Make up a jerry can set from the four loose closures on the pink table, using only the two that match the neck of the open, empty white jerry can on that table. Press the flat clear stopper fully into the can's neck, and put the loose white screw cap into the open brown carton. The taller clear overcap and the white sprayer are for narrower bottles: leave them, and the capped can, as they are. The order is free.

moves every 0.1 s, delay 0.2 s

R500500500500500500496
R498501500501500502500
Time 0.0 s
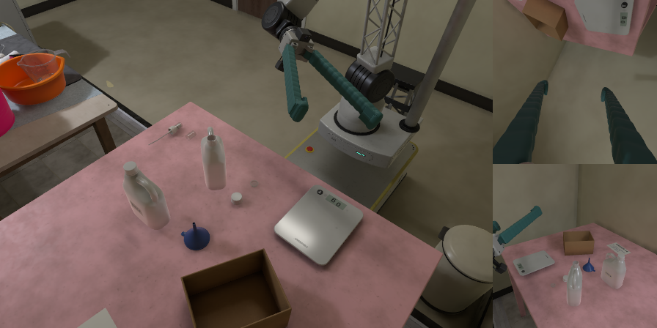C548 R554629401526507404590535526190e609532546

R495502500502499504484
R489505501504498509500
R482511501507497515473
R477514501509496520500
R473519502512495523473
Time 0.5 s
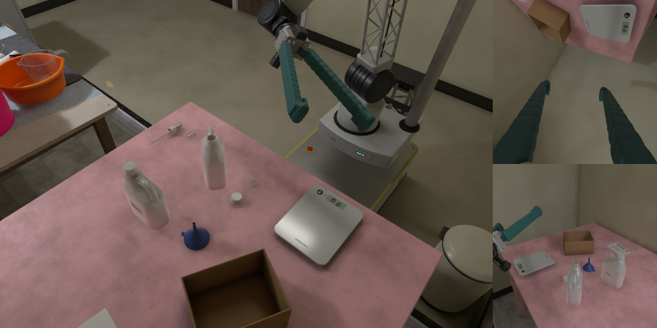C548 R550631401527516405584545531168e609532547

R472522502513494525500
R472523502513494526475
R473524502513494526500
R475524503513493526474
R475526502513493526500
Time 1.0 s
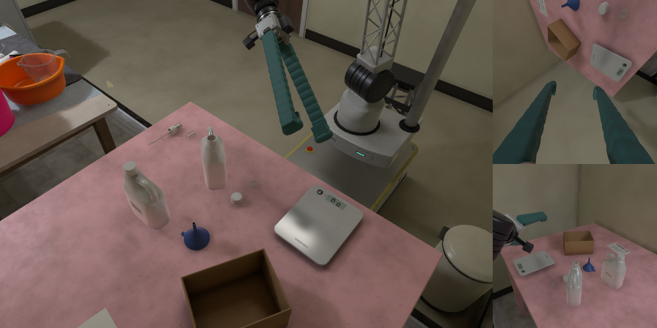C548 R534644402524551417549568555123e609532546

R475527502513492526473
R476527502513491525500
R476528502513490525472
R477529502512490525500
R477530502512489525474
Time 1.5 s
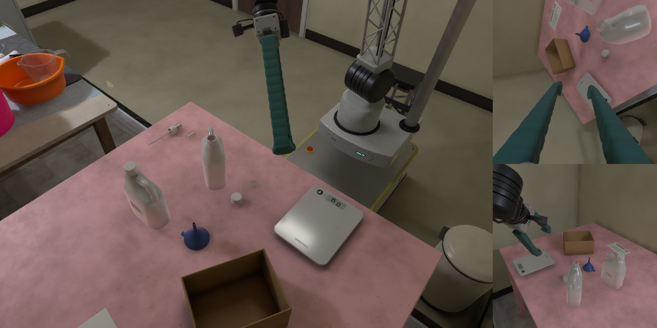C548 R522657403510574433509566574085e609533543

R477530502512488524500
R478531502513487524500
R478532502512486523500
R479533502512485523500
R480534502512484522500
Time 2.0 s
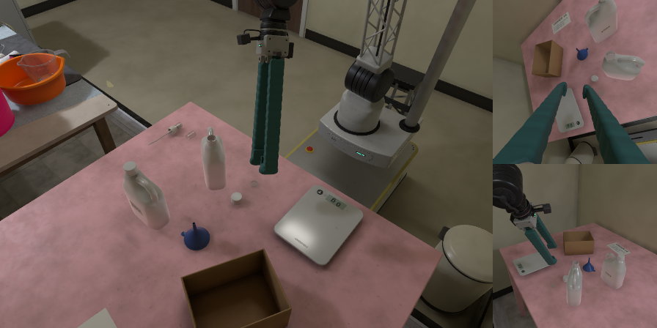C548 R510673404490586451465543583059e607533537

R482533501512483521500
R483533501511484519500
R486530500509485517500
R491523501507488513500
R495516501505492508500
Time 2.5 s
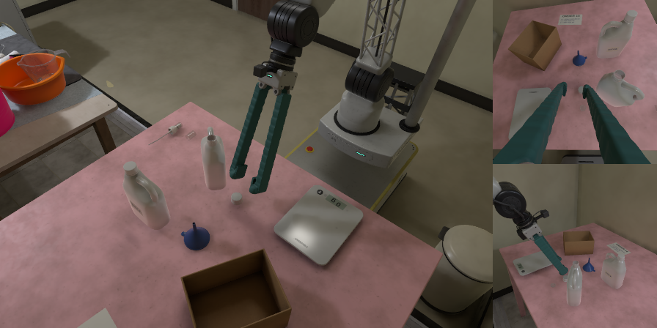C548 R500691405472588462431509572059e604535529

R497507501502496504500
R499503500
hold
hold
hold
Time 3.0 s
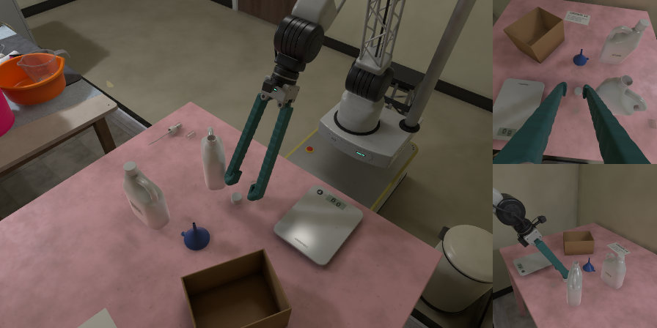C548 R498695405468587463425500566059e603535527

R496503501501500500496
R492506502501500500491
R490510501
R490512501
R491516499
R493518497
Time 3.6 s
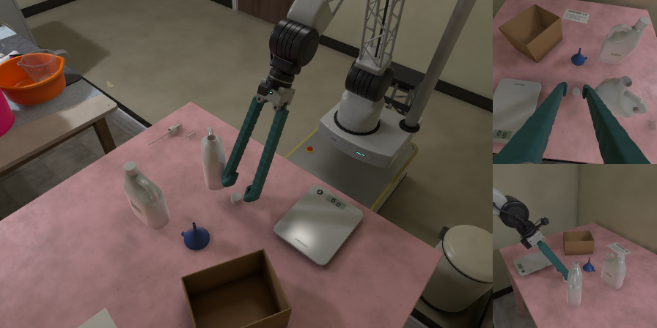C548 R494699405468588464425500566050e600536524

R497516497
R499512499
hold
R500502500
hold
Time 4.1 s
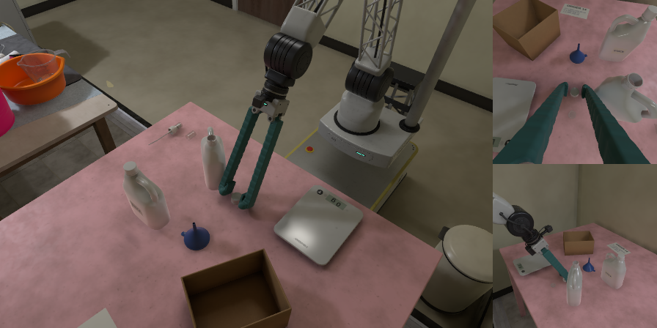C548 R493706404468588464425500566050e596538520

R500500500500500500479
hold
hold
hold
hold
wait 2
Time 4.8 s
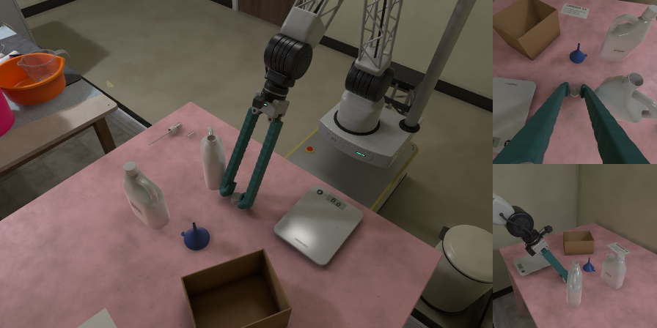C548 R493706404468588464425500566034e596538520

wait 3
R501495499500501500500
R501488495
R502479487499502501500
R503474478499503500500
R505469468499504501500
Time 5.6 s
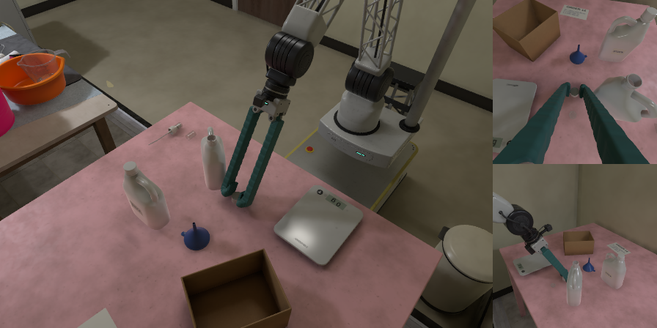C548 R493702403467588464426500567033e598537521

R506468460499504501500
R506468456499504501500
R506471455499504500500
R506473453498504500500
R505475452497505501500
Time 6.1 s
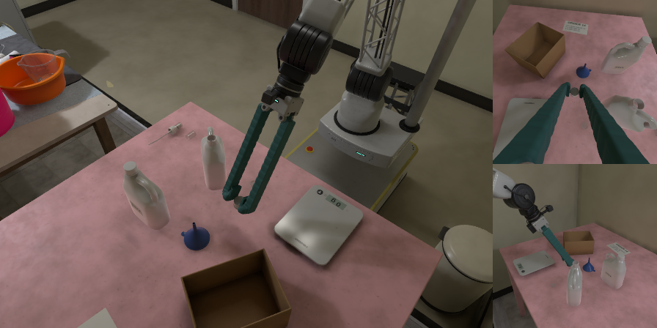C548 R496686384463587468432499573033e599539513

R504476451497505501500
R504477450498504501500
R504480450498504501500
R504482449498504502500
R503486448498504502500
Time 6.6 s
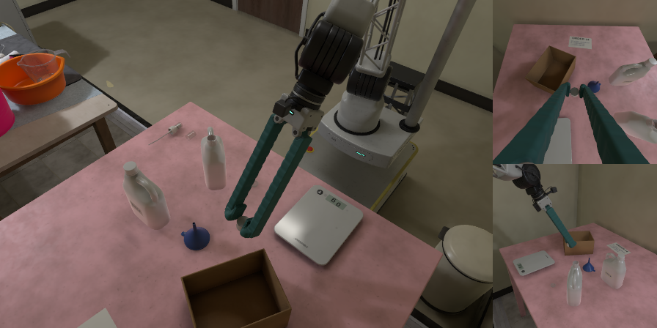C548 R498673358460587470439499579033e597545496

R501491448498504501500
R499499453498504501500
R497507462497503502500
R497512476
R497511489498501501500
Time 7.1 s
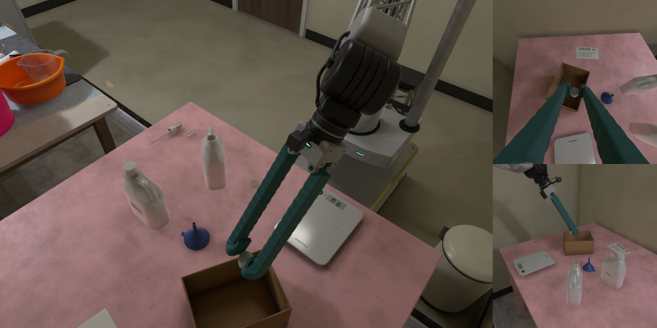C548 R499668332457586474446499584033e594555475

R498506497
hold
hold
hold
R499505500
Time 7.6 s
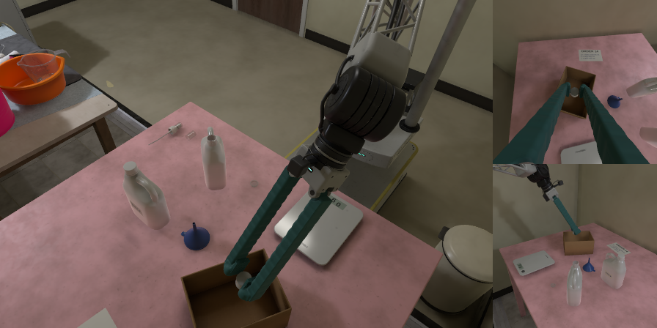C548 R498672327456585472447500585033e593556472

R497511499
R494523497
R492532495
R489540493
R488543493
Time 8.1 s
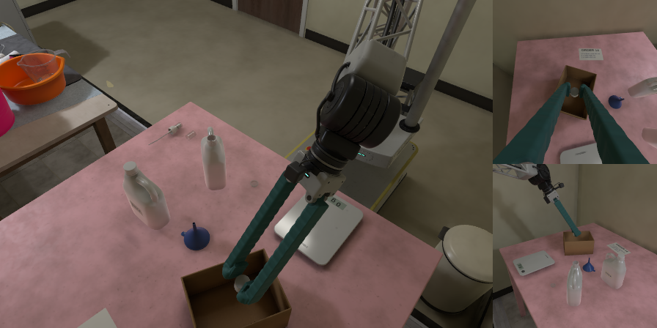C548 R496681325456585473447500585033e591559469

R489541493
R491536494
R494525497
R497518498
R499510499
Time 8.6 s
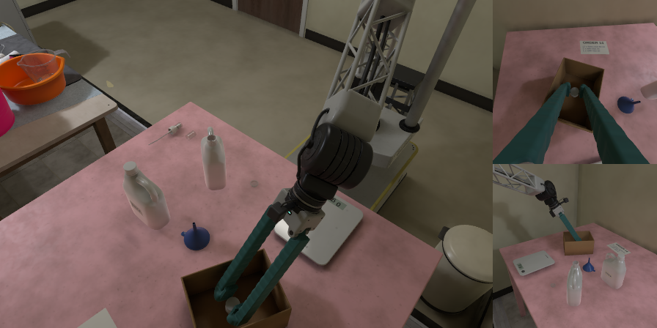C548 R491700322456585473447500585033e586565461

R500508499
R500505500
hold
hold
R500500501500500500512
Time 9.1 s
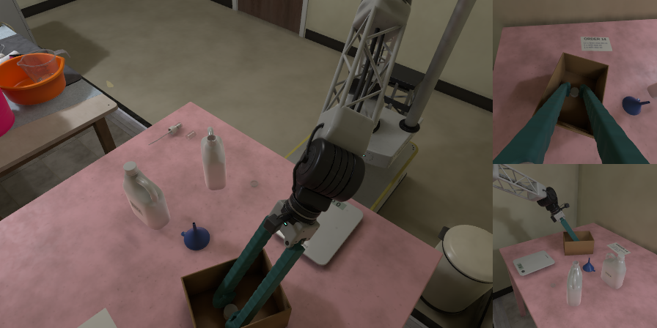C548 R490704322456585472447500585033e585566460

hold
hold
hold
hold
hold
hold
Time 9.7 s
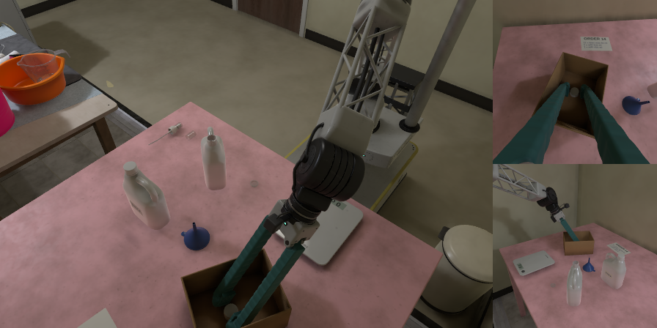C548 R490705322456585472447500585045e585566460

hold
R501494501
R503487502
R506474504
R508464505
R511454507
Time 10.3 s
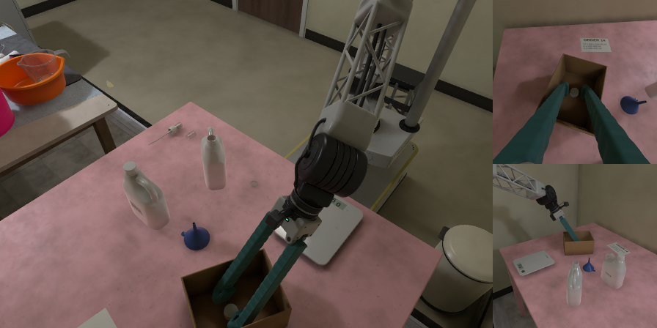C548 R491699323456585472447500585045e587564463

R512451511500499500500
R513453522500498500500
R512463534501497500500
R511475545501496499500
R510485551501496499500
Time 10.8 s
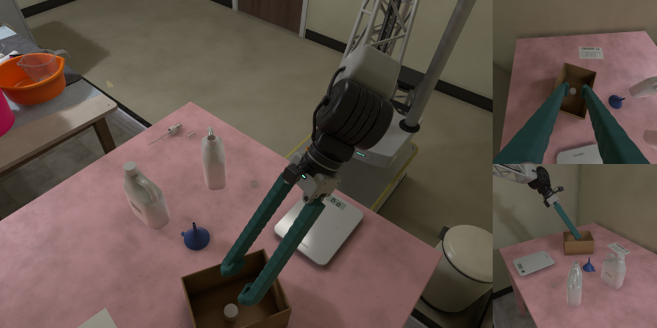C548 R498675335456585470444500583045e594553478

R509492554501496499500
R508497555502496499500
R506501556502496499500
R507504555502496498500
R506506555502496498500
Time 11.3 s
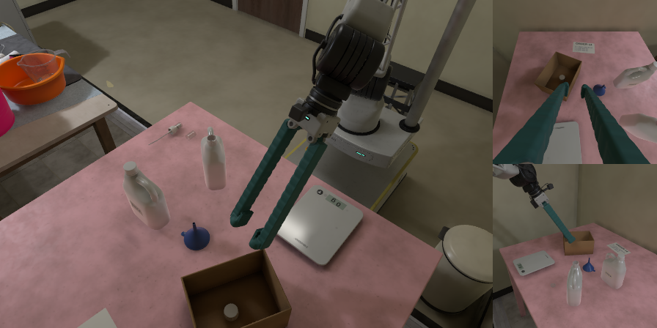C548 R503672361458585467438500578045e602541504

R506508555502497499500
R505510555502497499500
R504513554502496499500
R504516553503496499500
R504518552503497499500
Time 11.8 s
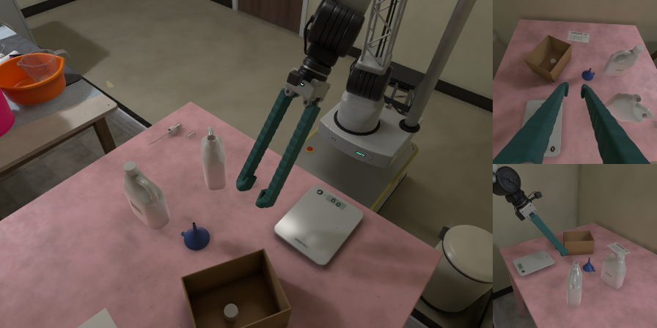C548 R506678393462585463431501573045e609534527

R503521551502497499500
R502525548502496499500
R501528539502497499500
R499529529502498499500
R498524516503498500500
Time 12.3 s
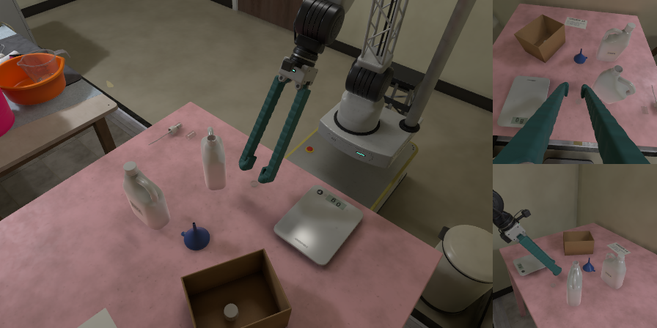C548 R507690417466585461426501568045e615532541

R498517507
R499508501
R500503500
hold
hold
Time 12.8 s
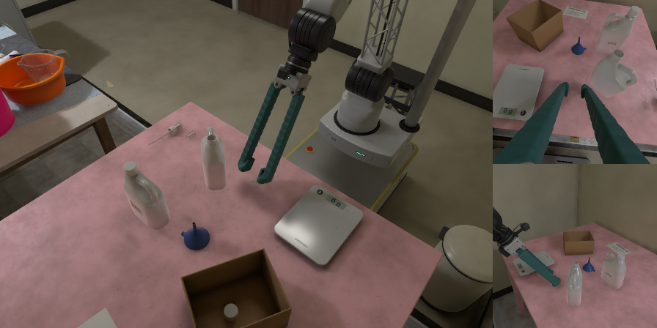C548 R507697420466586462425500567045e613533539

hold
R499504499
R498509498500500499494
R496516496
R495519495
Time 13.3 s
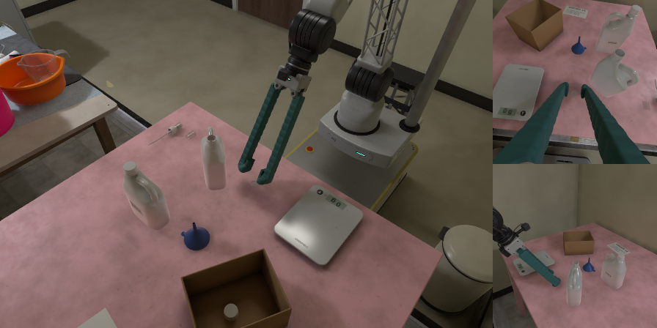C548 R506698419466587463425500567045e611533537

R497516496
R499511499
R500508500
R499507499
hold
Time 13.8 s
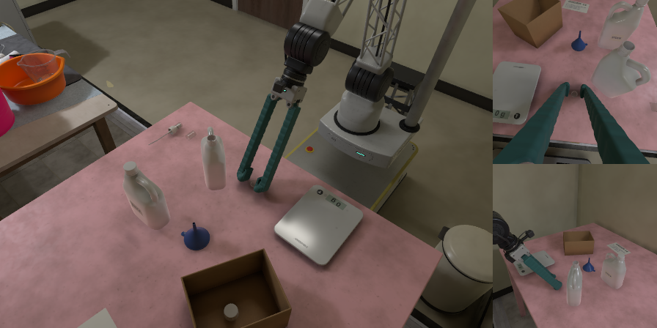C548 R505706418467587463425500567039e607534532

hold
R500503500500500500490
R500503500500500501490
R500503500499500501490
R500503499500500500500
hold
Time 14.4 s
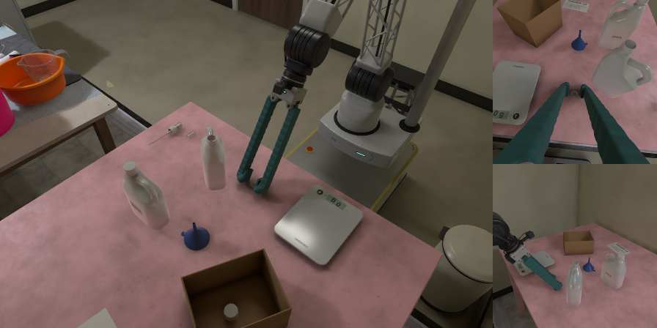C548 R505706418466586462425500567039e607534532

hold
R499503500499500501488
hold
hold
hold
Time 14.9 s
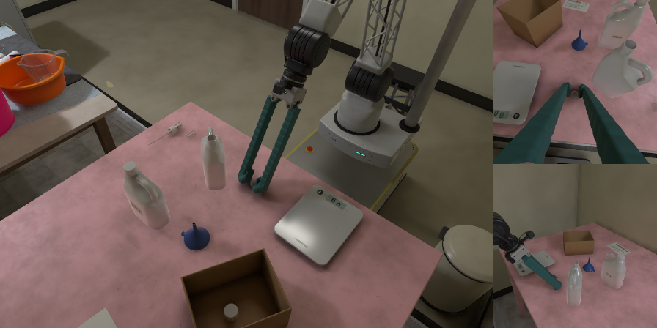C548 R505706418467587463425500566024e607534532

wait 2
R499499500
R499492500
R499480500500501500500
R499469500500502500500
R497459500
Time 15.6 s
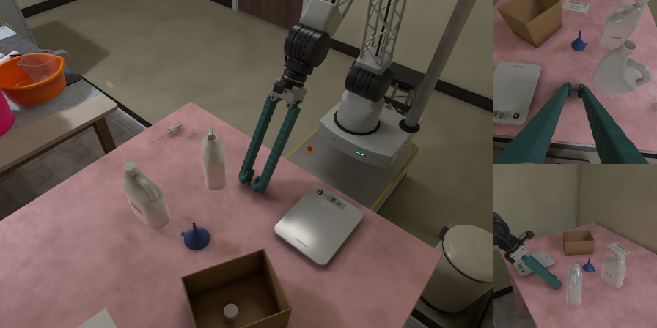C548 R505702418466586463426500567023e608534534

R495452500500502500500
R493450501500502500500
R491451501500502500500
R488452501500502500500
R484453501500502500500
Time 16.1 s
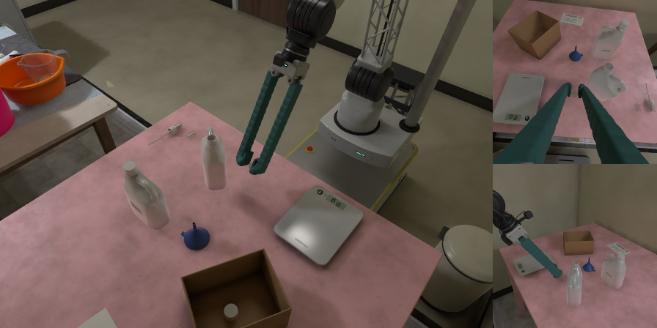C548 R502678418465587464428500569024e616532543

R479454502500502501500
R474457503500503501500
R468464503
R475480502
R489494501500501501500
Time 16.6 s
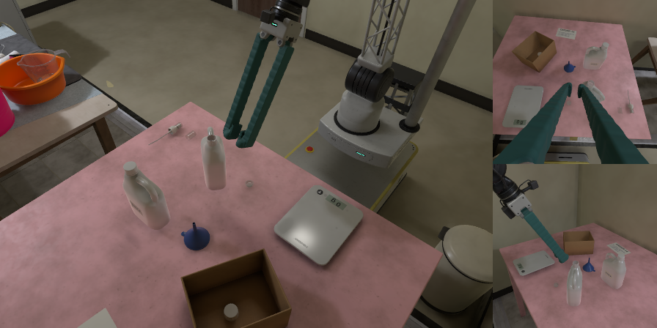C548 R492656419465587465430500572021e616532544

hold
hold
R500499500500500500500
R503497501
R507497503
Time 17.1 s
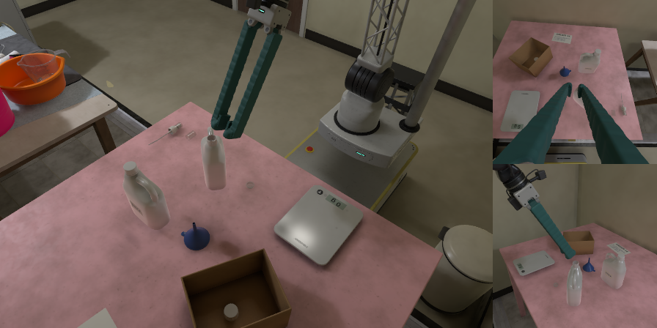C548 R487653420464587466431500572021e615532544

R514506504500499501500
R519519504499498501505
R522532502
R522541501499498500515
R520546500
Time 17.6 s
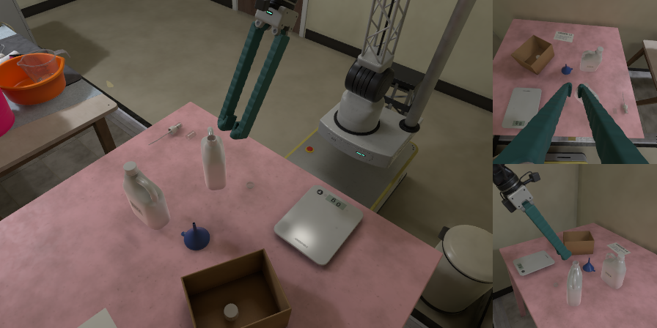C548 R494657421464586464430500571021e619531547

R518547499500498500522
R514548497500497500500
R510548497499497500500
R506543496
R503535495499499500500
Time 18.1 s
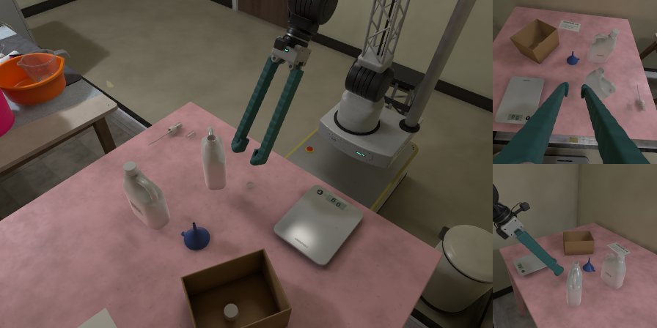C548 R503682420464585462427499569047e617532544

R500524496
R499515498500499499500
hold
R500502500
hold
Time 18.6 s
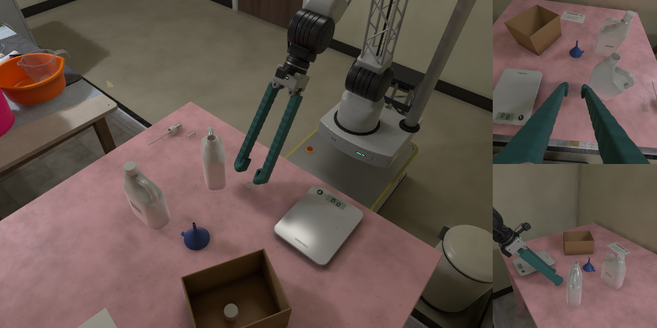C548 R504697419465585461426500567046e611533538

hold
R500500500
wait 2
R499504499500500500497
R497509497500500500492
R496516496
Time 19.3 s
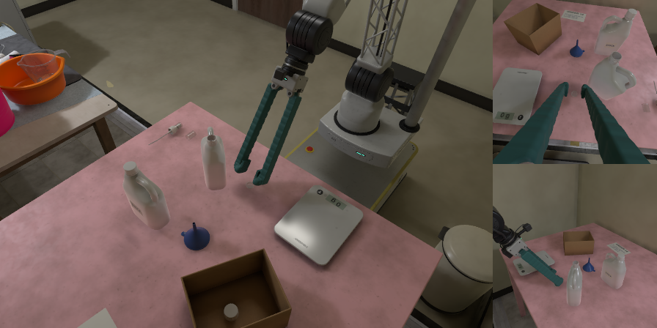C548 R503697418465585461426500567047e611533537

R495518496
R496515497
R498511498
R500508499
R500506500
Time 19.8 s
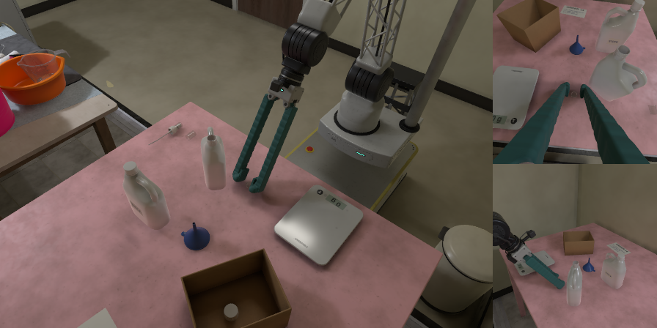C548 R502705417465585461426500567039e606534532

R500503500
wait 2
R500503500500500500490
R500503500500500500490
R500503500500500500490
hold
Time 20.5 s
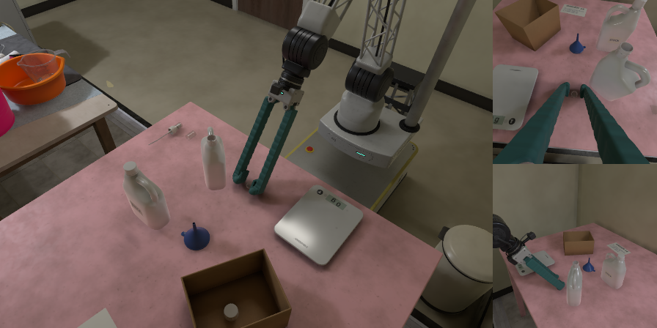C548 R502706417464585461426500567038e605534531

R500503499500500500487
hold
hold
R499503499500500500492
R499503500
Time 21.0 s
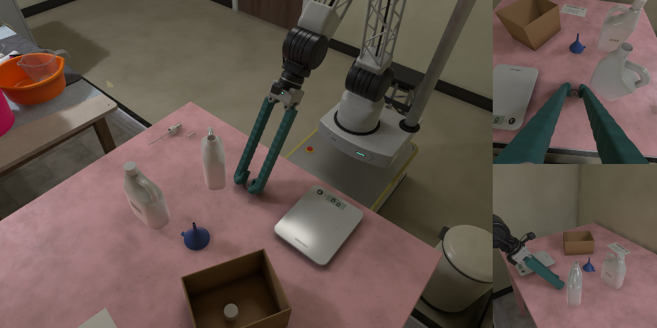C548 R502706417465585461426500567028e605534531

hold
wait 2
R500498500
R501491500
R502479500500501500500
R503468500
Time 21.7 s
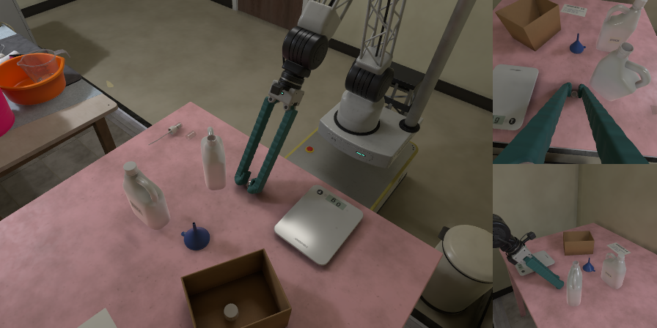C548 R502705416465585461426500567023e606534532

R503458500500501500500
R502452500500502500500
R499449501500502500500
R496450501500502500500
R491450502500502500500
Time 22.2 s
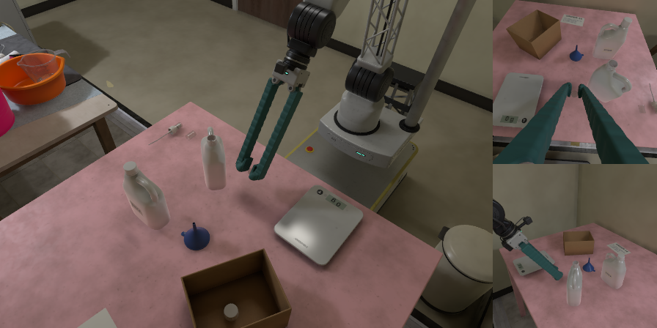C548 R503685417463585462428500569023e616532542

R487451502500502500500
R480454503500502500500
R473459504500502501500
R465466505500502501500
R460474505499503501500
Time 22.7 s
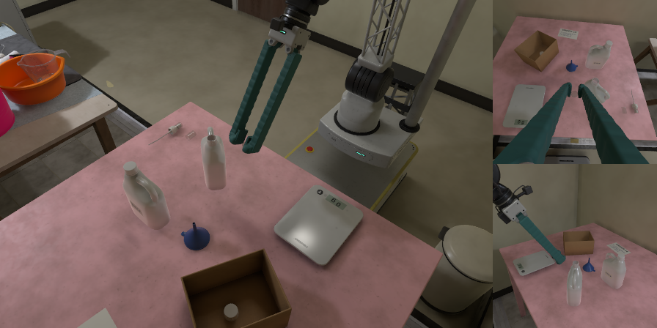C548 R496659418463585463430500571023e619532547

R459487505
R465498505500502501500
R476505503
R488508502
R496504501500501502500
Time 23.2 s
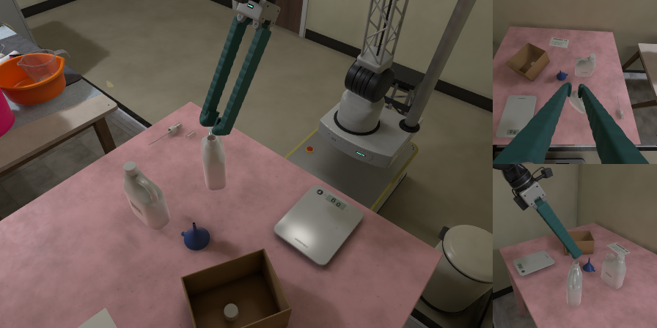C548 R477651421463586464432501573023e610533541

R499502500
hold
hold
R500500500500500501500
hold
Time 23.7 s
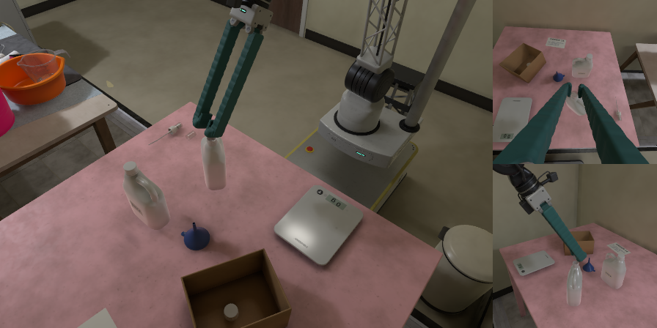C548 R475653421461585464433500574023e610533541

hold
hold
R500504500
R500508500
R499510500
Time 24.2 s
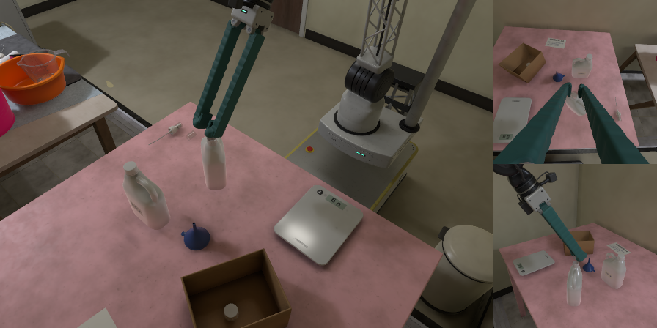C548 R475653421461585464433500574023e611533541

R500510501
R500509501
R500506500
R500505500
R500505500
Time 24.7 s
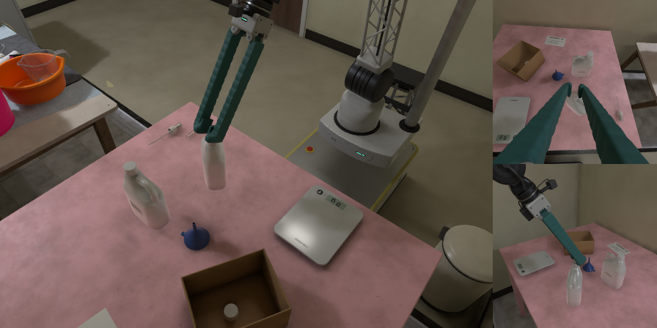C548 R475658421460585464433500574023e610533540

R500505500
R500505500
hold
hold
R500500500500500499508
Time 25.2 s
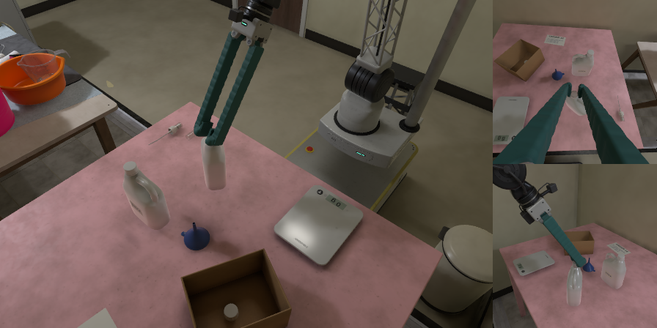C548 R475660421460585464433500574023e609533540

hold
R500501500500500500500
R500500500
hold
R500497500
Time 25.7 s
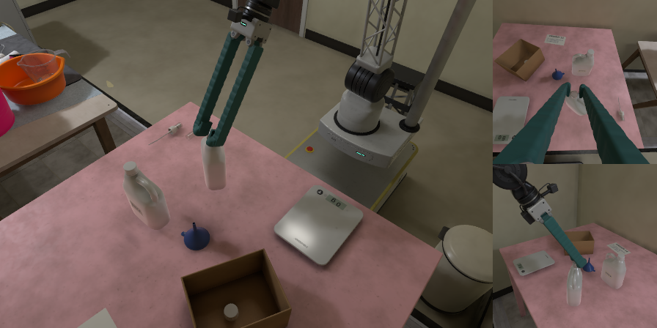C548 R475660421461585464433500574031e609533540

R500494500
R501492501
R500493501
R500495500
hold
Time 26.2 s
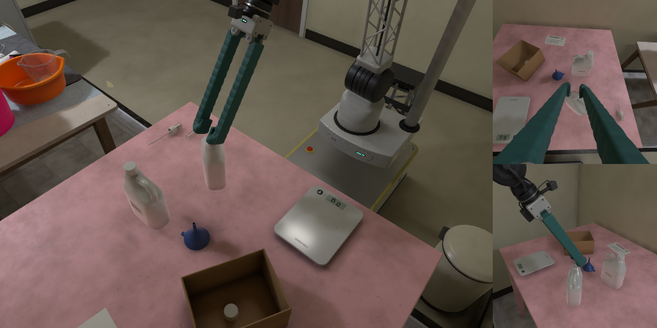C548 R475657421461585464433500574031e610533540

hold
hold
hold
R500500500500500500481
hold
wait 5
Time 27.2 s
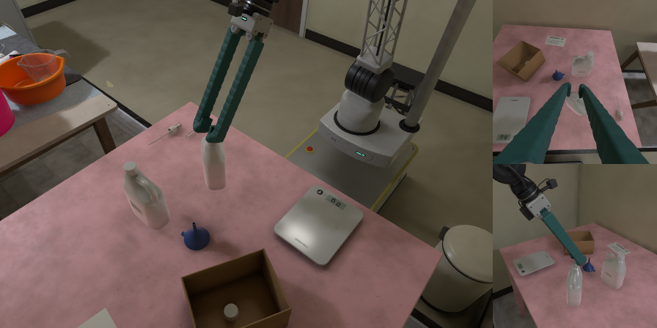C548 R475657421461585464433500574020e610533540

hold
R500501500
R500504500
R500506500
R500506500
R500507500
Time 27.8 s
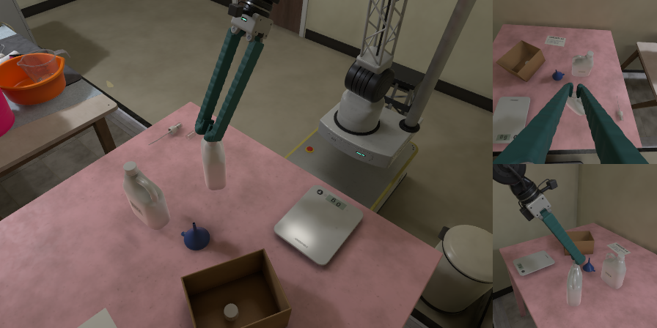C548 R475658421461585464433500574012e609533540

R499510500
R500512500
R500514500
R500515500
hold
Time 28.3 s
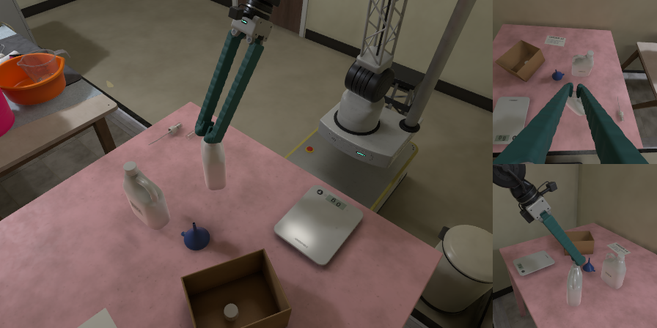C548 R475659421460584464433500574012e609533540

hold
R500509500
R500503500
R499491500
R500478501500500500529
R503465503
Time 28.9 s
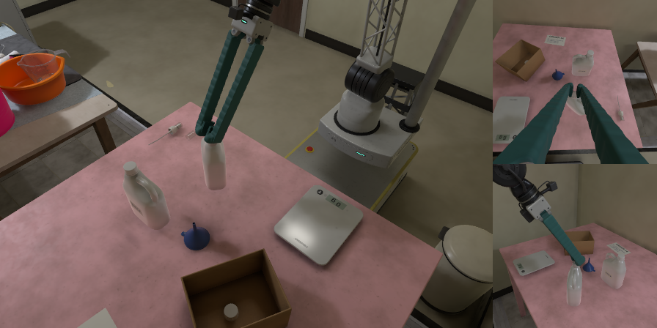C548 R475656421461585464433500574012e609533540

R506460505500500500540
R507459507501500499540
R507462506501500499540
R505472504501500499540
R504482503500500500540
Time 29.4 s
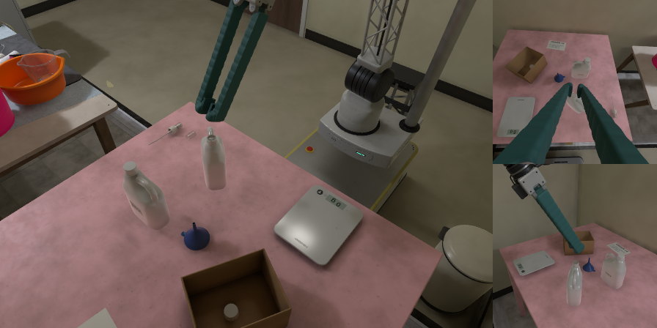C548 R478638424462586465433500574025e615532545

R501492501500500500540
R500497501500500500537
hold
R500500500
hold
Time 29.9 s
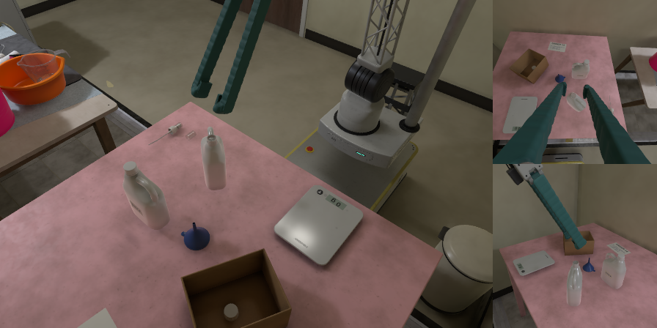C548 R479633425462586466433500574070e615532545

hold
hold
hold
hold
hold
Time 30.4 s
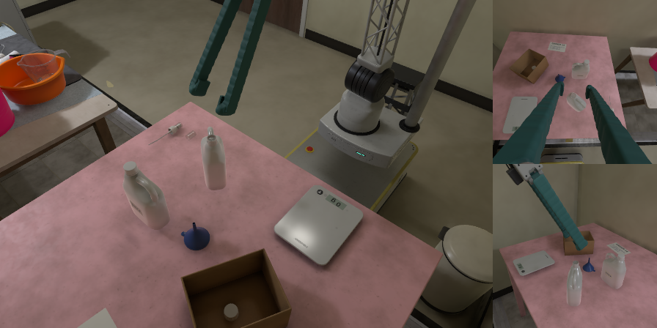C548 R479633425462586465433500574080e616532545

hold
hold
hold
hold
hold
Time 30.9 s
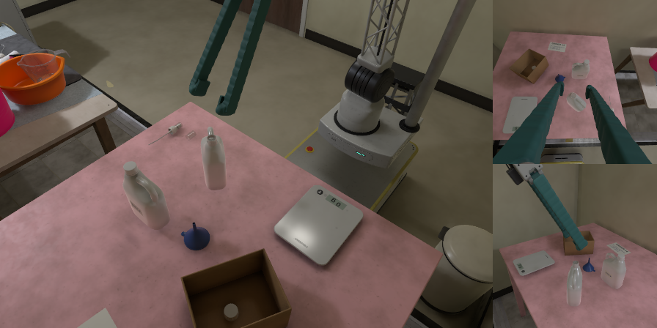C548 R479633425462586465433500574080e616532545

done
